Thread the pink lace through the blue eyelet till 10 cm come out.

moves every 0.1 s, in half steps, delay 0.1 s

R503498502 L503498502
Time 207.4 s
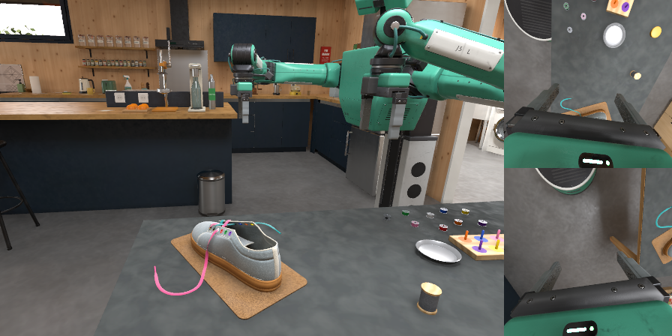C517 R493538514500600501515501401110e515494605 L572531418501600500515500401110e657505397

hold
L502498501
R500498503 L497498500502498501500
L496498499503496502500
L497498498503494502500
L495500496504494505500
L494500495505492506500e499512502
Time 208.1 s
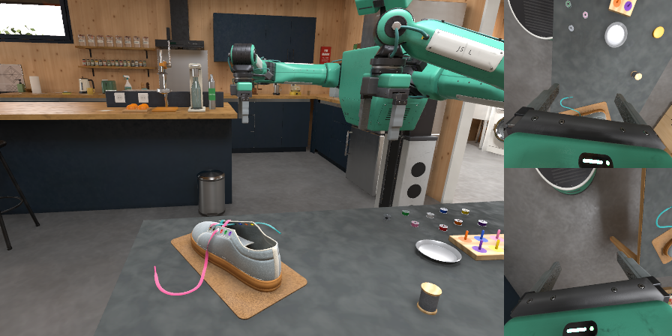C517 R493538514500600501515501401110e515494604 L571531417499600502518502402110e658506397

L492502494506490505500e494514501
L489502492508490506500e494512501
L486502492510490507500e502512501
L484502491511488508500e499514502
L484504488511486508500e496516502
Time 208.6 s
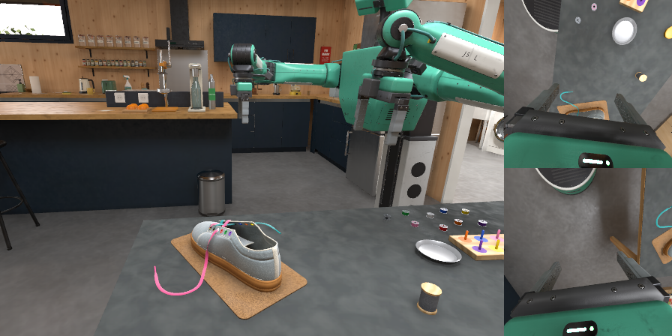C517 R493537514500600501515501401110e515494604 L568532414493599510527511404110e658510397

L482506487511486508500e496520502
L478506486513484510500e496520502
L475506487514484511500e496520502
L474506485516482512500e495526504
L471508486517482510500e490526503
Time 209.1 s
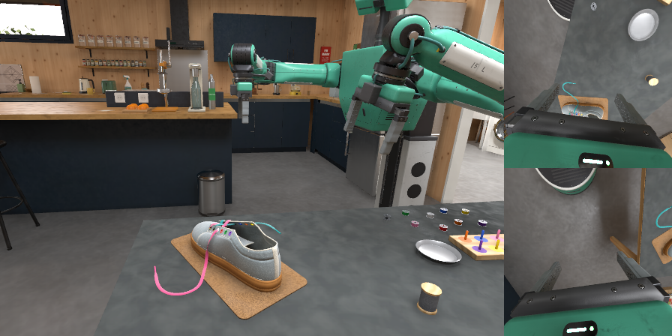C517 R493538514500600501515501401110e515494605 L561534410482596521539526412110e657516398

L468508486517482510500e486524502
L466510485517482510500e486526502
L462510484519482512500e483528502
L458510486520482513500e478530503
L455510487522480511500e475530504
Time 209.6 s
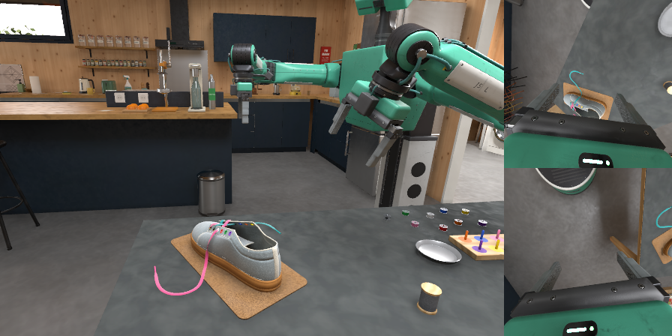C517 R493538514500600501515501401110e515494605 L552537406470590532549543424110e654522399

L451512489522480511500e470530503
L446510489522482511500e468530503
L443510490522482511500e463526503
L440508493522482511500e460526503
L436508495521482508500e455526504
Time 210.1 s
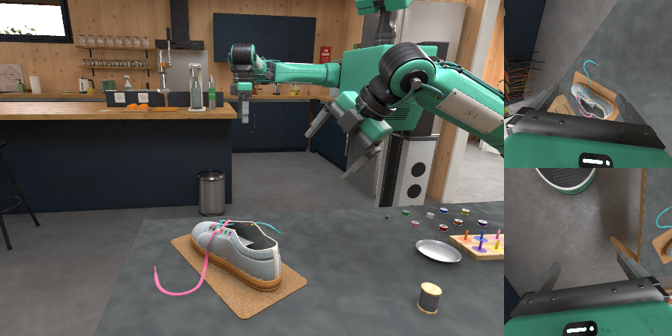C517 R493538514500600501515501401110e515494605 L538541402456578543556562445110e646531400

L432506497521484508500e449524505
L428502499520484510500e446520505
L426500502521484508500e444518505
L424496506521486508500e441516506
L420492508520486507500e438510506
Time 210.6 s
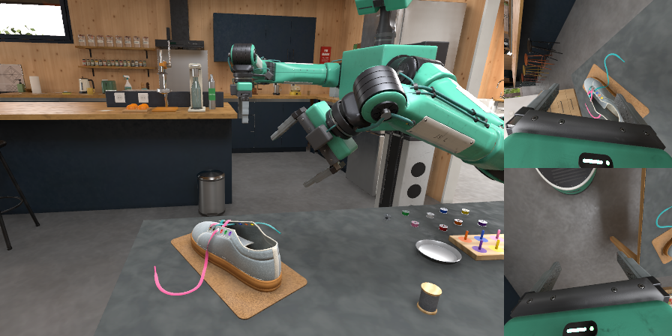C517 R493538514500600501515501401110e515494605 L516544401442564551557576470110e630537401

L420490508518486506500e436504505
L418486509515486506500e435500507
L418482514515488506500e432496507
L418476514514488505500e432488507
L418474514512488504500e432484507
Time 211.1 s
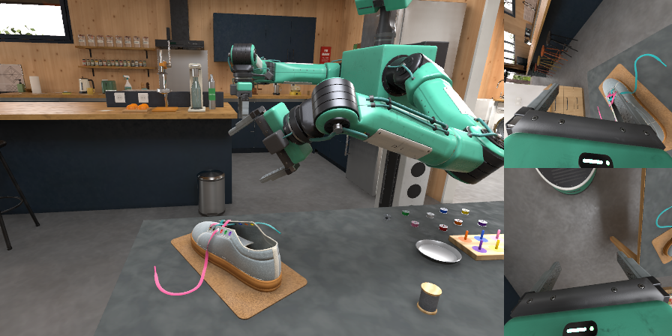C517 R493538514500600501515501401110e515494605 L495541403434553554556582488110e616537403

L418474514508488503500e431480509
L421480516502490501500e429478512
L424486516496492499500e429476515
L425496517488492496500e428472516
L427506518478494493500e426468520
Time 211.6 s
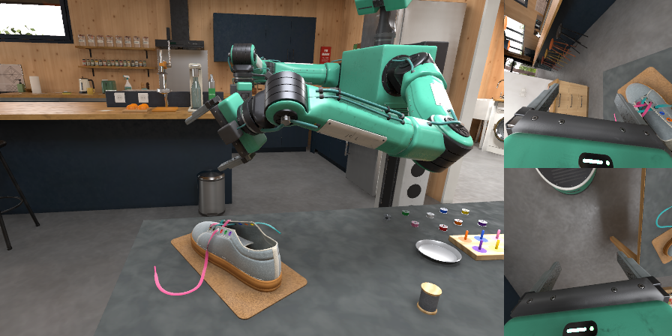C517 R493538514500600501515501401110e515494605 L472537407429550550556583497110e598531405

L428512519468496489500e424464526
L435514517461498489500e424464528
L440510510454500488500e427458531
L446502502450500487500e429452532
L452488494447498488500e432450534
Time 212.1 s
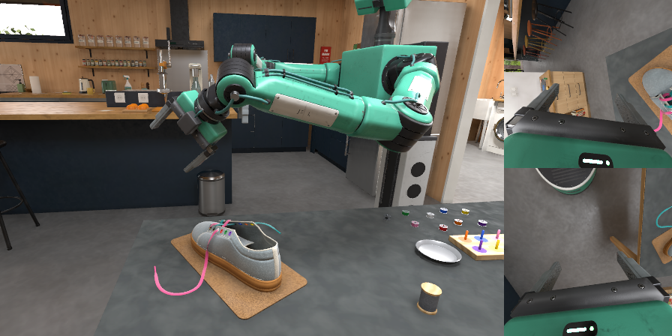C517 R493538514500600501515501401110e515494605 L452541411434568530563573474110e579521411

L457476488446498489500e437446535
L460462483446498492500e441446536
L465454477447496491500e446442539
L474452471447494491500e451440536
L485454466453494490500e462452534
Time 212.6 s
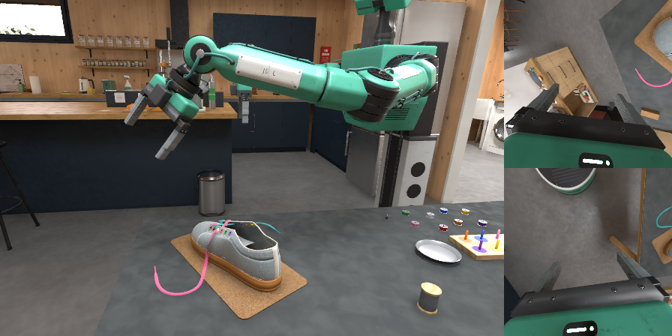C517 R493538514500600501515501401110e515494605 L439532406441580488570543444110e563503421

L497468463461494489500e469462529
L506486465468492486500e474468525
Re501498496 L515504464475492487500e480478520
L521520465482492487500e486488515
L525530466490492487500e489496512
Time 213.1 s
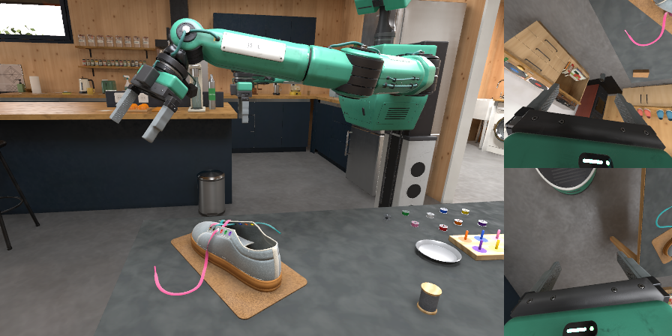C517 R493538514500600501515501401110e515494605 L439529395452578460577516439110e559495425

Re501498496 L528536469495492486500e489500512
L530540473497492488500e490504510
L529536477497494488500e490504510
L527530480498494489500e492506511
L524524485500494493500e491508508
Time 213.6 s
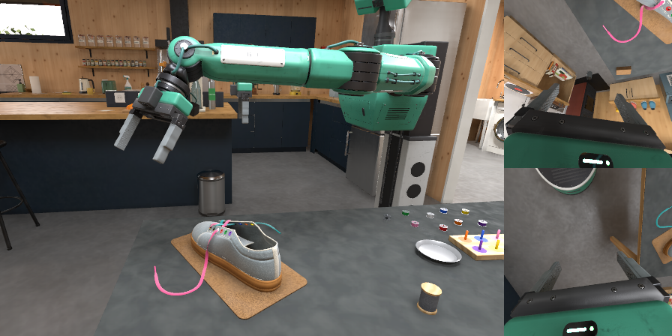C517 R493538514500600501515501401110e515494605 L446539386465581453582503443110e559495425

L520518490501496496500e492506507
L515512494500498497500
L510506497500498497500
hold
hold
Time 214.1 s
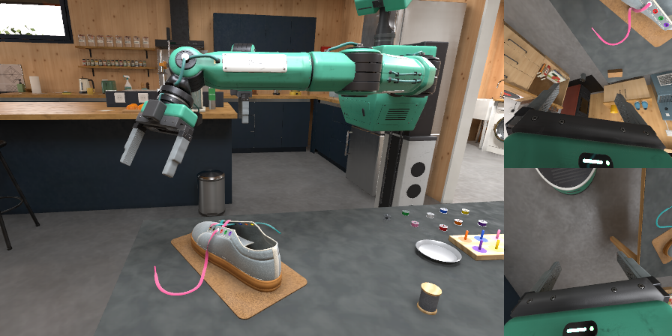C517 R493538514500600501515501401110e515494605 L449544383469582453584500446110e559496424

hold
hold
L505496504
L507494508
hold
hold
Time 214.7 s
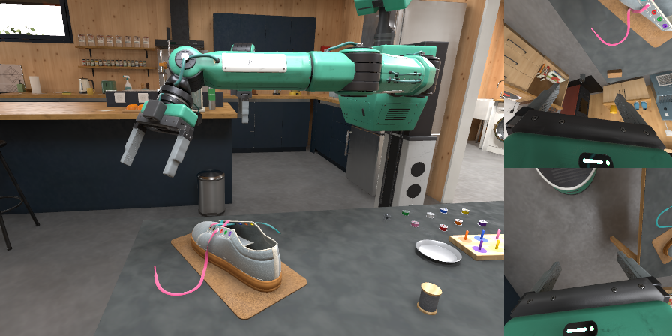C517 R493538514500600501515501401110e515494605 L449544384470583453584500446110e559496424

hold
L503496502
hold
R503506502e501514496 L503504502e490510510
R503518502e501526496 L503516502e490524510
R502532501e501536496 L503532502e492536511
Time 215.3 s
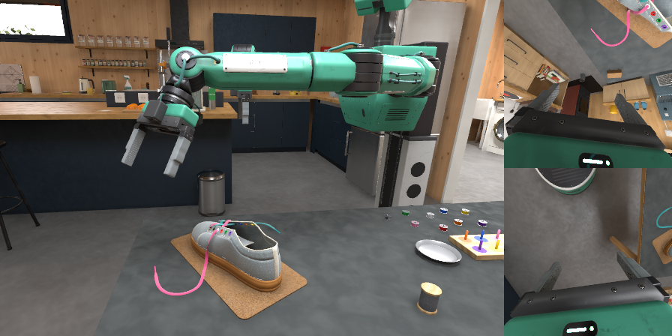C517 R493540514500600501515501401110e515496605 L449545384470583453584500446110e559497424

R500542503e501546496 L502542504e491546508
R500548503e500550497 L502546504e492550507
R503540502e500542497 L503540502e492542507
R503530502e501534496 L503528502e491534508
R503526502e501532496 L503524502e491532508
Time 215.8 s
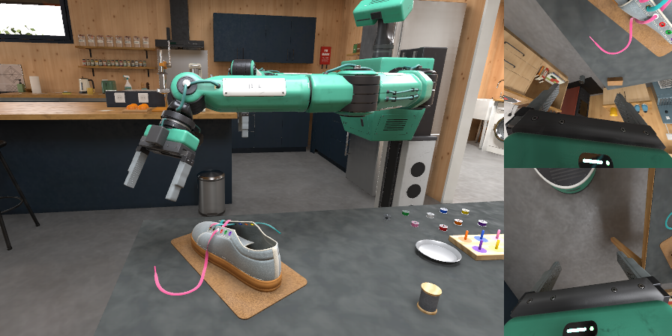C517 R493550514500600501515501401110e515506605 L449557384470583453584500446110e559507424

R503530502e501534496 L503528502e491536508
R502532501e501536496 L503530502e491538508
R500532503e501534496 L502530504e491538508
R502534504e500536497 L502532504e491538508
R503530502e501534496 L503528502e491536508
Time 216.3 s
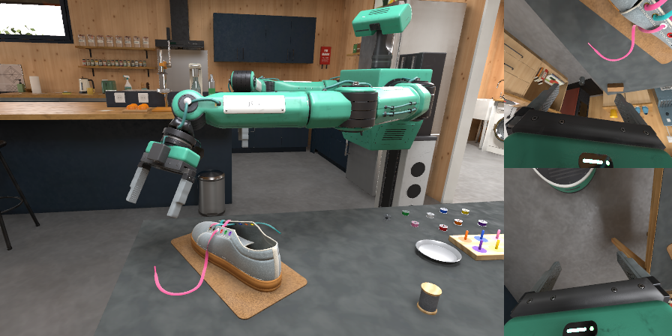C517 R493560514500600501515501401110e515514605 L449565384470583453584500446110e559515424

R502528501e501534496 L503528502e491536508
R502530501e501536496 L503528502e491536508
R502530504e501534496 L503528502e491536508
R502532504e501538496 L502532504e491540508
R502530501e501538496 L502530504e493542510
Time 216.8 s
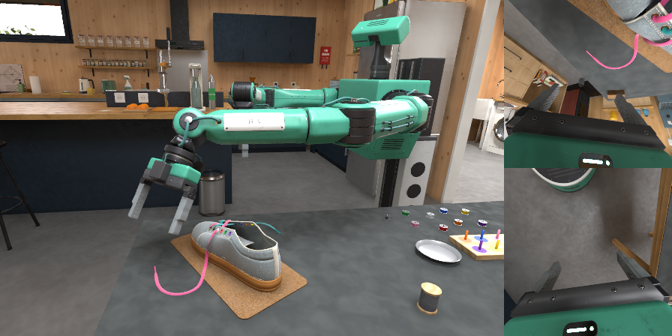C517 R493569515500600501515501401110e515525605 L449575384470583453584500446110e559527424

R502522501e502530494 L502520504e492534507
L503506502e493516510
hold
hold
hold
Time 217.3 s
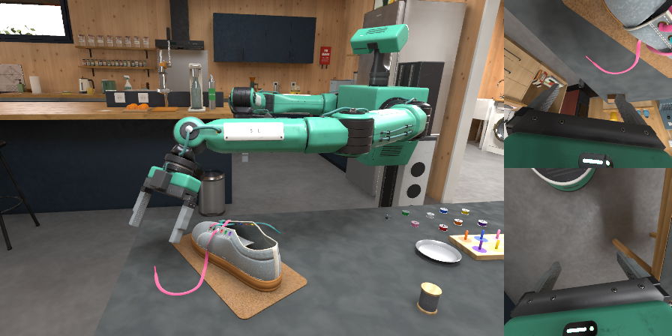C517 R493572514500600501515501401110e515529604 L449578384469583453584500446110e559530424

hold
L500518503500500500460
L499538502501500498460
L496554502501498498460
L496556502503498500460
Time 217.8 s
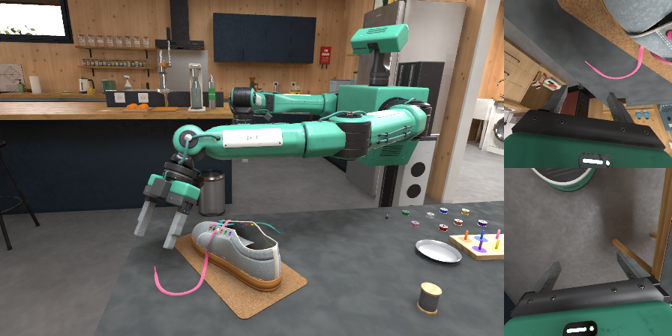C517 R493572514500600501515501401110e515529604 L449584384470583453584500446070e558532425

L498546503503498500460
L499530502
hold
L503500502
hold
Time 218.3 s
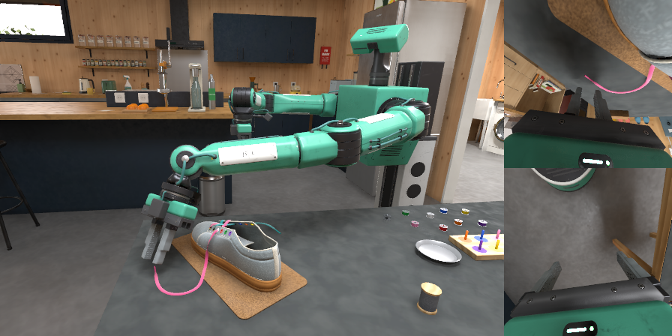C517 R493572514500600501515501401110e515529604 L448594384471584454585500447024e555538429

hold
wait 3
L499512502497502500500
L497528500496504502500
L500530500
L503522500
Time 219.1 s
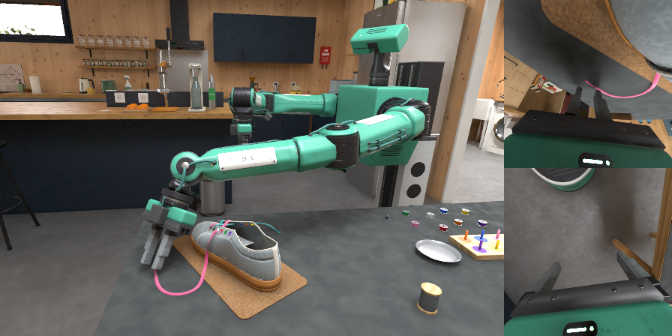C517 R493573515500600501515501401110e515529604 L447598384470583453584500446024e554540430

L503512502
L503510502
hold
hold
hold
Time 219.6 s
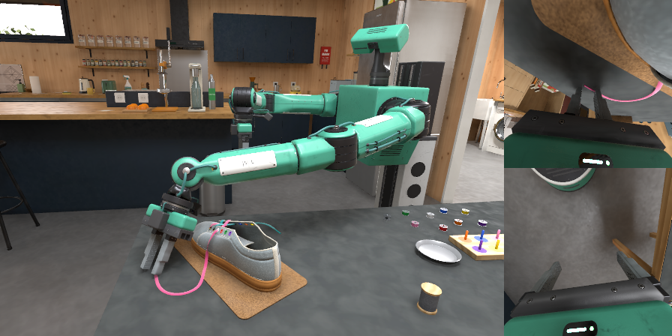C517 R493572515500600501515501401110e515529604 L447600383470583453584500446024e554542431

hold
L503508502500500500476
hold
hold
L499508504
hold
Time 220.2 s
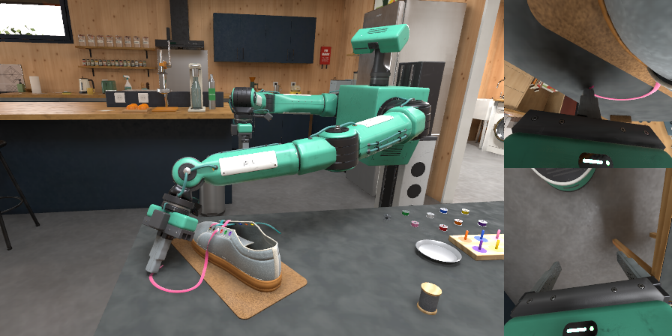C517 R493572514500600501515501401110e515529604 L447600383470582452584500446000e554542431

hold
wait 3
L500498510503500500500
L502486517
L505472534506496499500
L509462544507492498500e493476502
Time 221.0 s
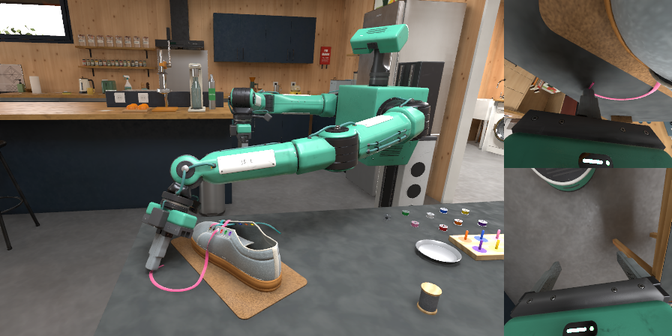C517 R492573514500600501515501401110e515529604 L447598386471584454585500447000e555540429

L509466544505490496500
R502498504 L508478533504492498500
L503490520
hold
L503496502
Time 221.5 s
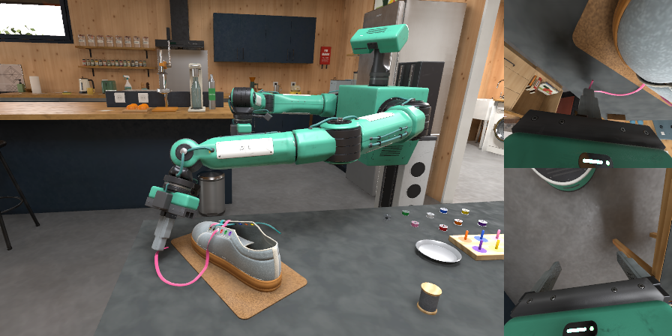C517 R493573515500600501515501401110e515529604 L448593393475586455588500452000e555536429

R503498502
hold
hold
hold
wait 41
L505498526505490496500
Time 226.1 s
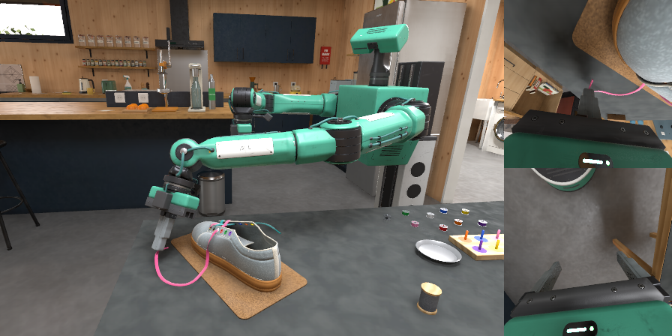C517 R493573515500600501515501401110e515529605 L448593393475586455588500452000e555536429

L508498553512480494500
R500498503 L509498569516474495500
L511500573518472493500
L511506573519474494500
L511510576519476494500
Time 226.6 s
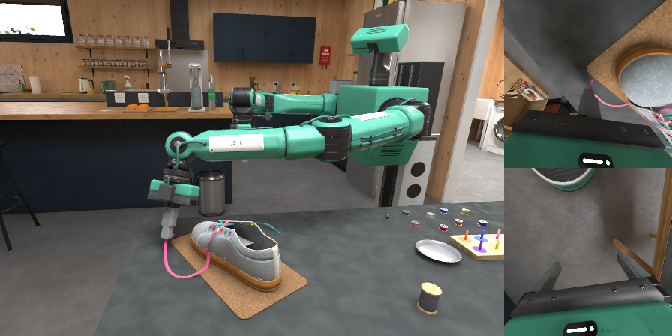C517 R493572514500600501515501401110e515529604 L450594408488592463596500470000e550536435

L512514574518478496500
L510514570517480498500
L509512554514484498500e485502521
L507508540510490497520e487500520
L506500522
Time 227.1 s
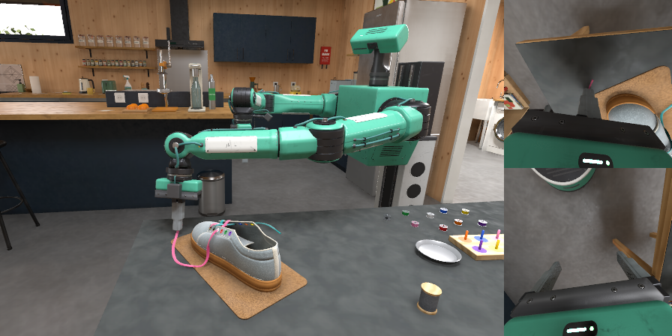C517 R493573514500600501515501401110e515529604 L452598425497597476599500489002e547538440

L504498508
hold
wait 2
L503496502
L503488502
L503482502500498500500
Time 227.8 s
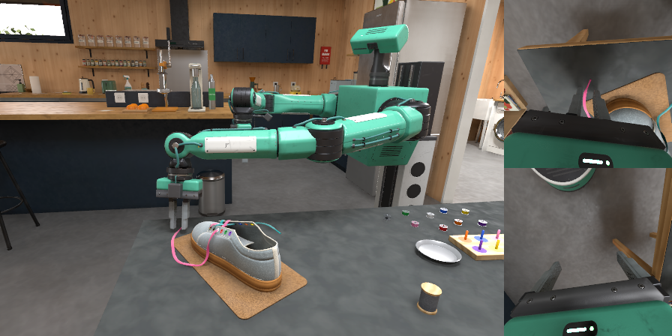C517 R493572514500600501515501401110e515529604 L452598426498597477599500489020e547538440

L503486502
L503494502500500500500
hold
hold
L503496502
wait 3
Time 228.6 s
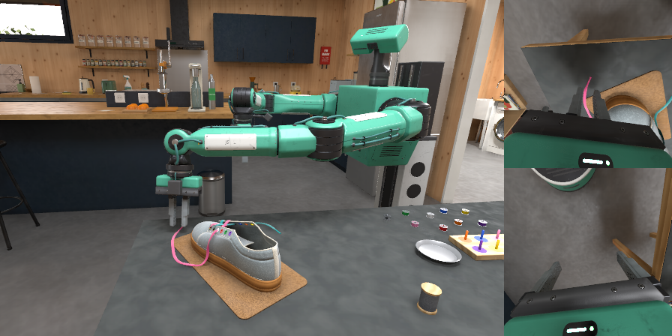C517 R493572514500600501515501401110e515529604 L452596426498597477599500490020e547537440

L502504501500512500494
L499512502500524500500
L497518500500522500500
L499518502500514500500
L502514501499508502500
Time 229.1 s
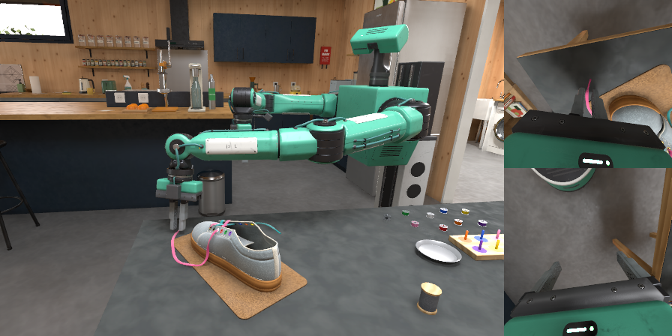C517 R493572514500600501515501401110e515529604 L451600426495597478597500477014e548539439

L503508502
L503506502500500500500
hold
hold
L503506502500500500486
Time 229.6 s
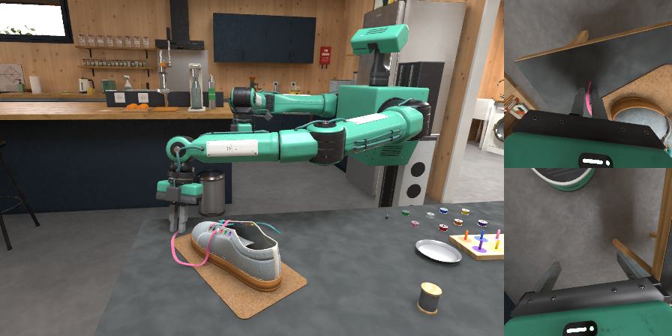C517 R493572515500600501515501401110e515529604 L451601426494597477597500474014e548540439

hold
hold
hold
L500506503
hold
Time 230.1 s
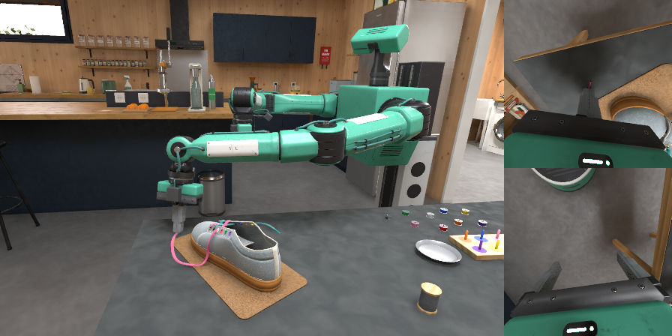C517 R493572515500600501515501401110e515529604 L451601426494597477597500474000e548540439

hold
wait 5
L507474500504504495500
L515444496506508489500
L528422486507510488500
L542418474508514486500
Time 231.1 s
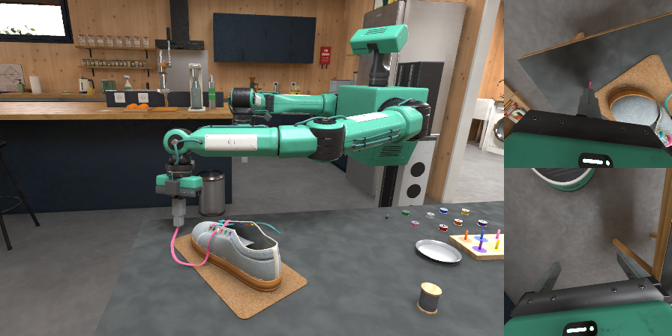C517 R492573514500600501515501401110e515529604 L453594425499598480595495470000e548537439

L554430461510514483500
L559444451510516480500
L562456446510516480500e514474485
L568466448510516480500
L574480450509518477500
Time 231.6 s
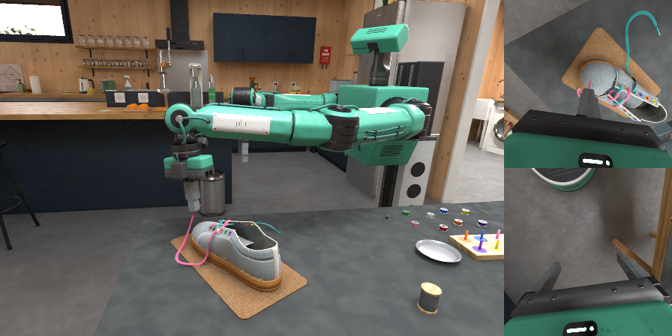C517 R493572514500600501515501401110e515529604 L467578412513598488588483456000e553529432

L573494455509518477500
L566500454510516480500
L559498454508512483500
L552494454505510486500
L545490456504508491500
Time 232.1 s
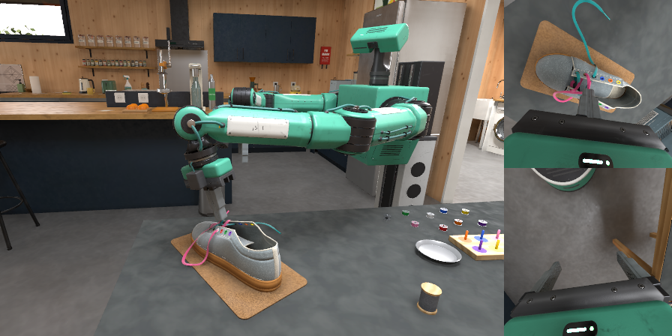C517 R493573514500600501515501401110e515529604 L485577398530595494576472442000e559528424

L535490463502504494500
L525494476501502496500
L514496491500502497500
hold
hold
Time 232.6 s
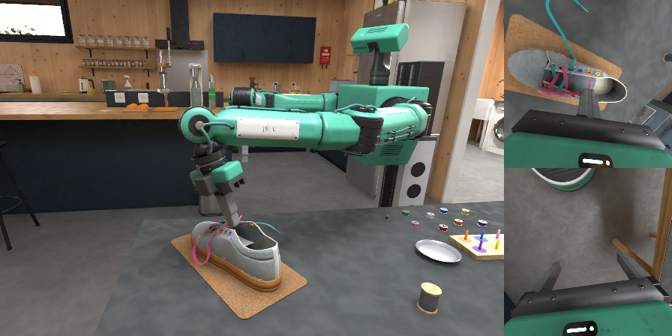C517 R493572514500600501515501401110e515529605 L491576390534594494573470438000e562528421

L503498502500500500500
hold
hold
L502496504
hold
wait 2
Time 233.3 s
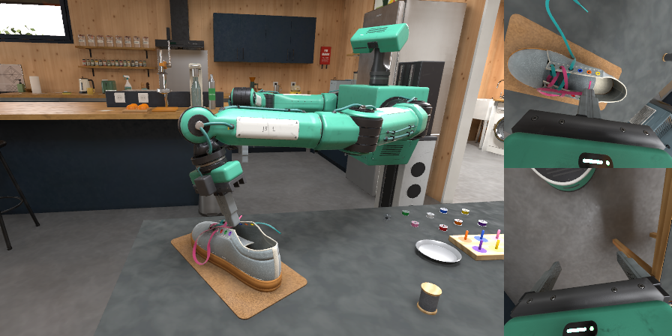C517 R493572514500600501515501401110e515529605 L491575390534594494573470438000e562528421

L510508503500498500500
L515516504
L512520501
L508518503
L504518511
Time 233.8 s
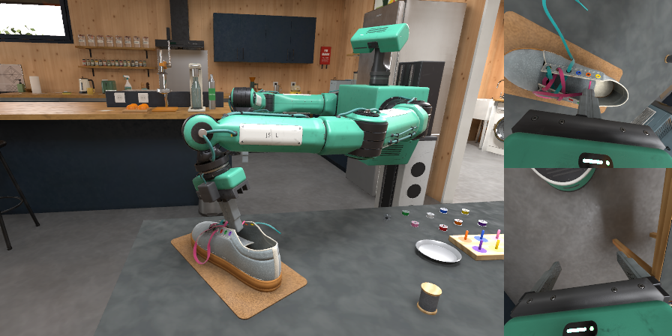C517 R493572514500600501515501401110e515529605 L493580390534594494573470439000e565531419

Re502502494 L501516516e494504505
L494510518
L491504516
L492502514
L494502511
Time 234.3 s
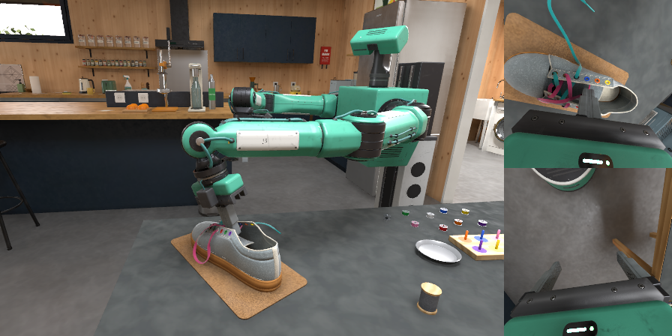C517 R493572514500600501515501401110e515529605 L491583393534594495573470439000e564531420

hold
hold
L503498502
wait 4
L504494505
L504492505
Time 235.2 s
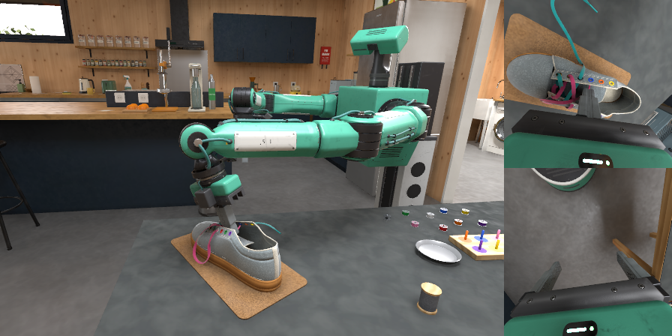C517 R493572514500600501515501401110e515529605 L490584394534594495573470439000e563531421

L502492504
L502492504
L504494508504498498500
L507496508506496495500
L507498508509496492500
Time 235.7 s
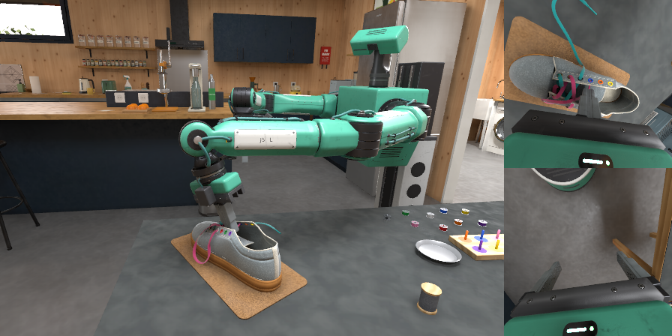C517 R493572514500600501515501401110e515529605 L490583395535594497574470439000e561531422

L507496510509496492500
L509496512509496492500
L509496512508496493500
L509496512505498496500
L509494512
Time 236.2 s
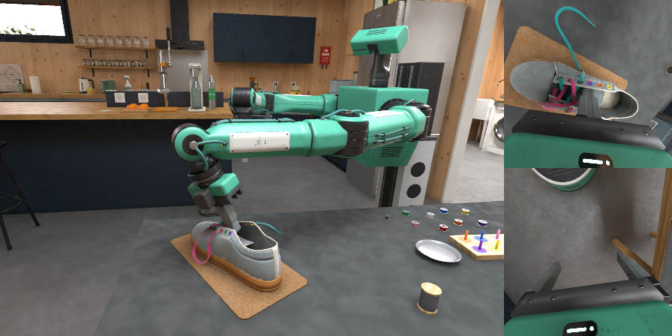C517 R493573514500600501515501401110e515529605 L491582397542591506574470440000e557532427

L508496506
hold
hold
hold
L506496502500500500510
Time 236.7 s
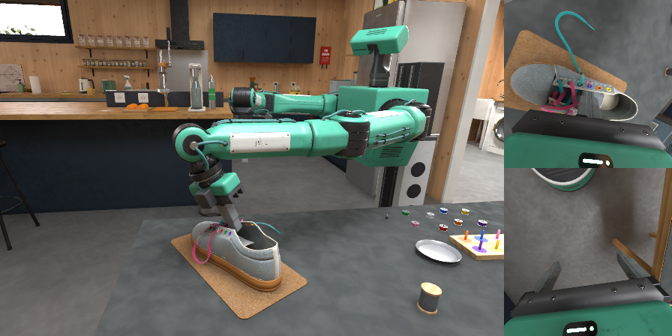C517 R493572514500600501515501401110e515529605 L492582397542591506574470439000e558532426

L507496500500500500509
L507496500
L506494502499500502500
L502488501490504507500
L496480499482506514500
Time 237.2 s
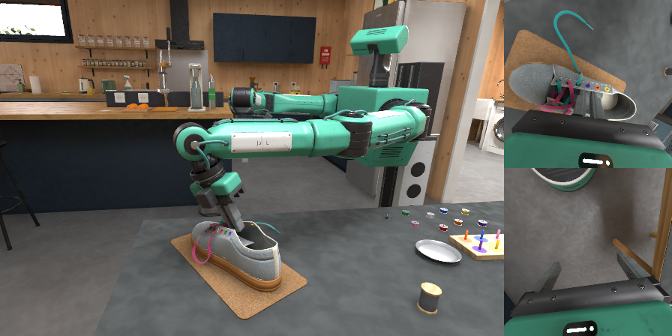C517 R493573514500600501515501401110e515529605 L492581397540592503573470439008e560531423

L492476501477508521500
L492474504473510523505
L495482506472512521500
L500490507473512523500
L504494508473510523500
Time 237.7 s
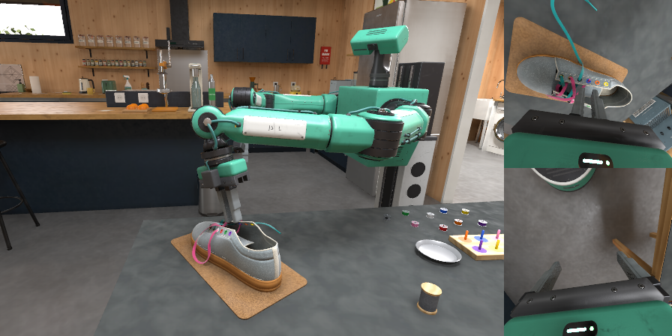C517 R493572515500600501515501401110e515529605 L490577397520595477574470439013e573529412

L506494509473510523500
L504494511473512523500e541496475
L507494510472512521500
L507494510472510521500
L506496509473510523500
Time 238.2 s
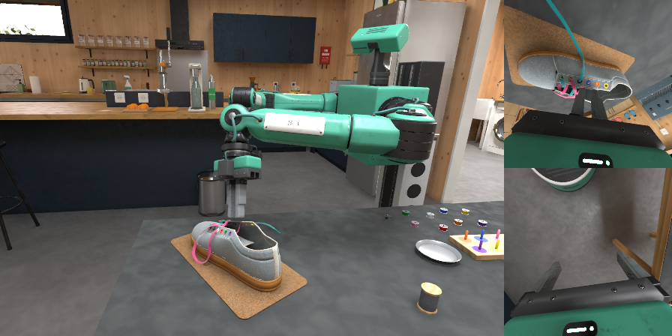C517 R493573514500600501515501401110e515528605 L491576399496587451574470440013e585529405

L504496511473512523500
L507494510475510521500
L506494509478508516500
L502496507484506511500
L502498504492502507500
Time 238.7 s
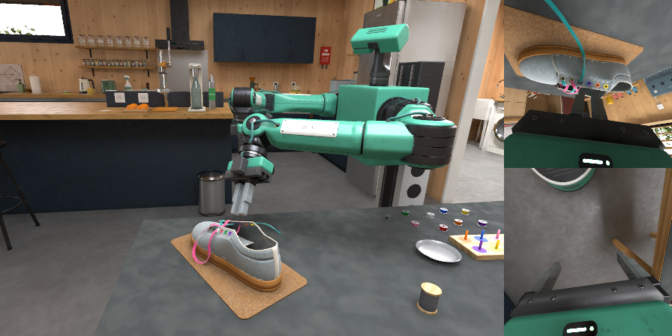C517 R493572514500600501515501401110e515528605 L492575401477573436574470439013e592530401

hold
hold
L502496501
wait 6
L499496502
hold
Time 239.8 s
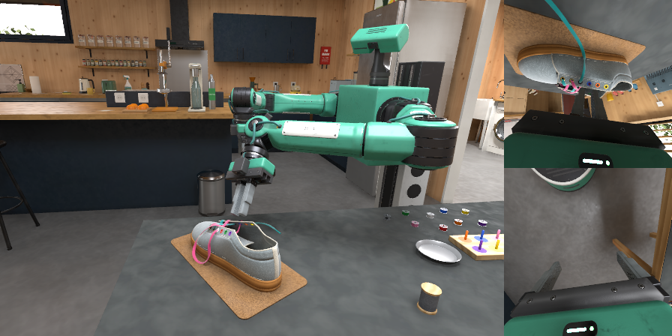C517 R493572514500600501515501401110e515528605 L492575401476572435574470440013e592531401

hold
L503498502
hold
L509506504
L514516505
L514520505
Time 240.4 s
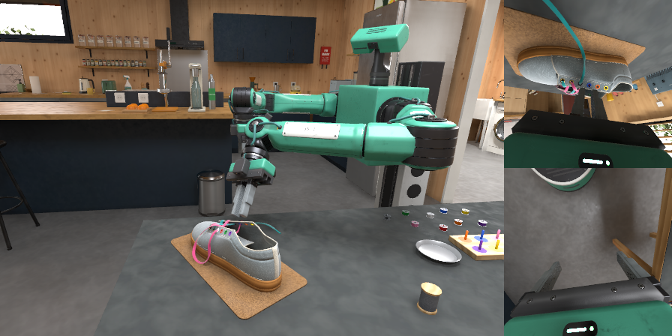C517 R493572514500600501515501401110e515528605 L493577401476572435574470440013e593531401

L510518503
L506512499
L502504497
L501500498
L501500498498500499487
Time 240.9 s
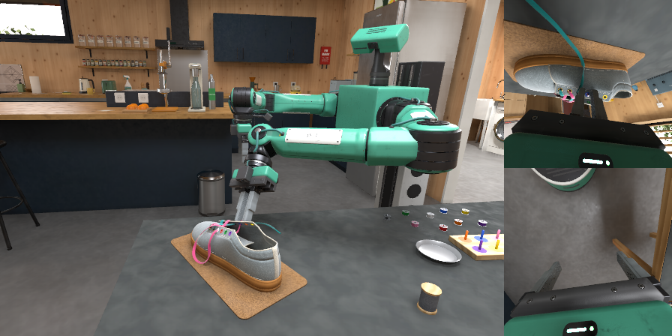C517 R493572515500600501515501401110e515528605 L494580401476572435574470440013e594532401

hold
hold
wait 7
L506494509
L511490518
L515486526e498492499
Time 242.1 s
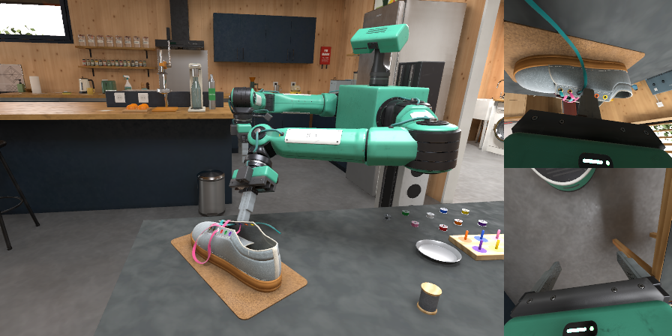C517 R493573514500600501515501401110e515528604 L495580402476572435574469440000e594532400

L519484532501500498500e499492502
L529488541506496495500e498494503
L539494551513494490500e496496502
L541496553517494488500e496494502
L540504547518492486500e497500500
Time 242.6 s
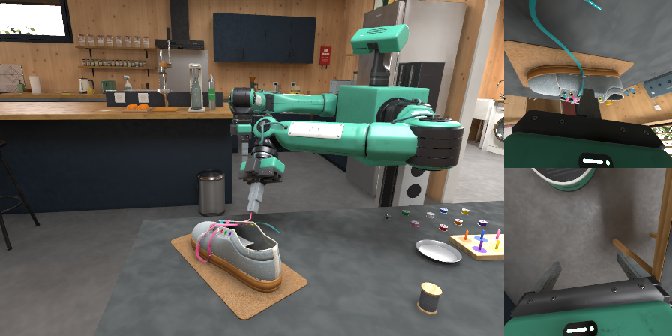C517 R493573515500600501515501401110e515528605 L501578411481576438574469440000e594531400

L537518535519492484500
L532532521519492484500
L526546505519492484500
L523554492519492484500
L519546492517494488500
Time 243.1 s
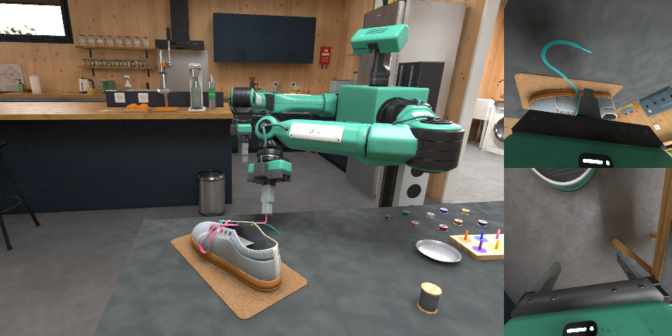C517 R493572514500600501515501401110e515528605 L510585418496587451574470440000e595532400

L511530496512496491500
L506514499
hold
hold
hold
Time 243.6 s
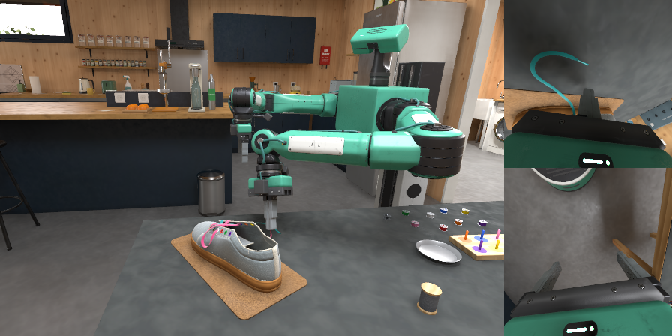C517 R493572515500600501515501401110e515528605 L513593416504591459574469440000e595535400

L502496501500500500540
L502496501500500500540
L500496503500500500537
hold
L503498502
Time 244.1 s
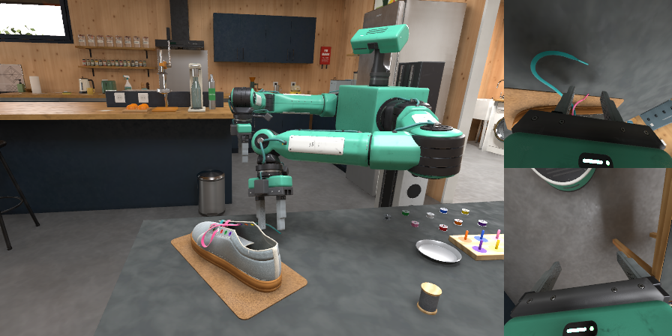C517 R493572514500600501515501401110e515528605 L513592416504591459574469440050e595535400

hold
L502498501500500500530
L502482504
L505458506
L508436509e498478499
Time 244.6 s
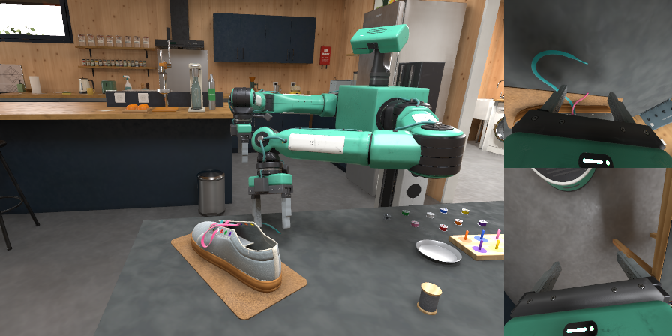C517 R493573514500600501515501401110e515528605 L513590417504591459574469440080e595534400

L507424510e500474500
L507420510e496476502
L509422512e496478502
L508432509
L507448508
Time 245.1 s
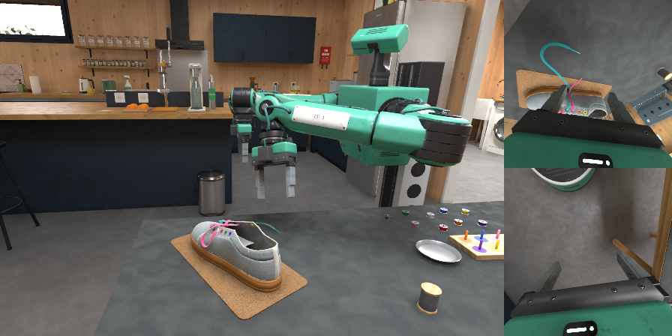C517 R493572514500600501515501401110e515528605 L515569419504591459574470439080e596527400

L504468505
hold
hold
hold
hold
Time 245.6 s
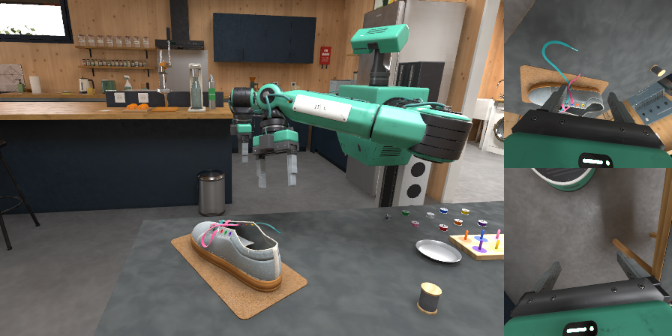C517 R493573514500600501515501401110e515528605 L515565419504591459574469440080e596526400

hold
hold
hold
hold
hold
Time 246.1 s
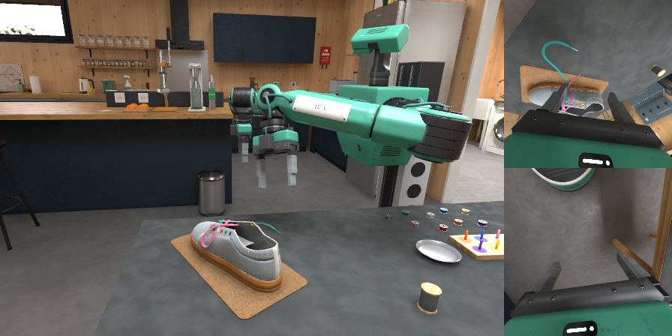C517 R493572514500600501515501401110e515528605 L515565419504591459574469440080e596526400

done
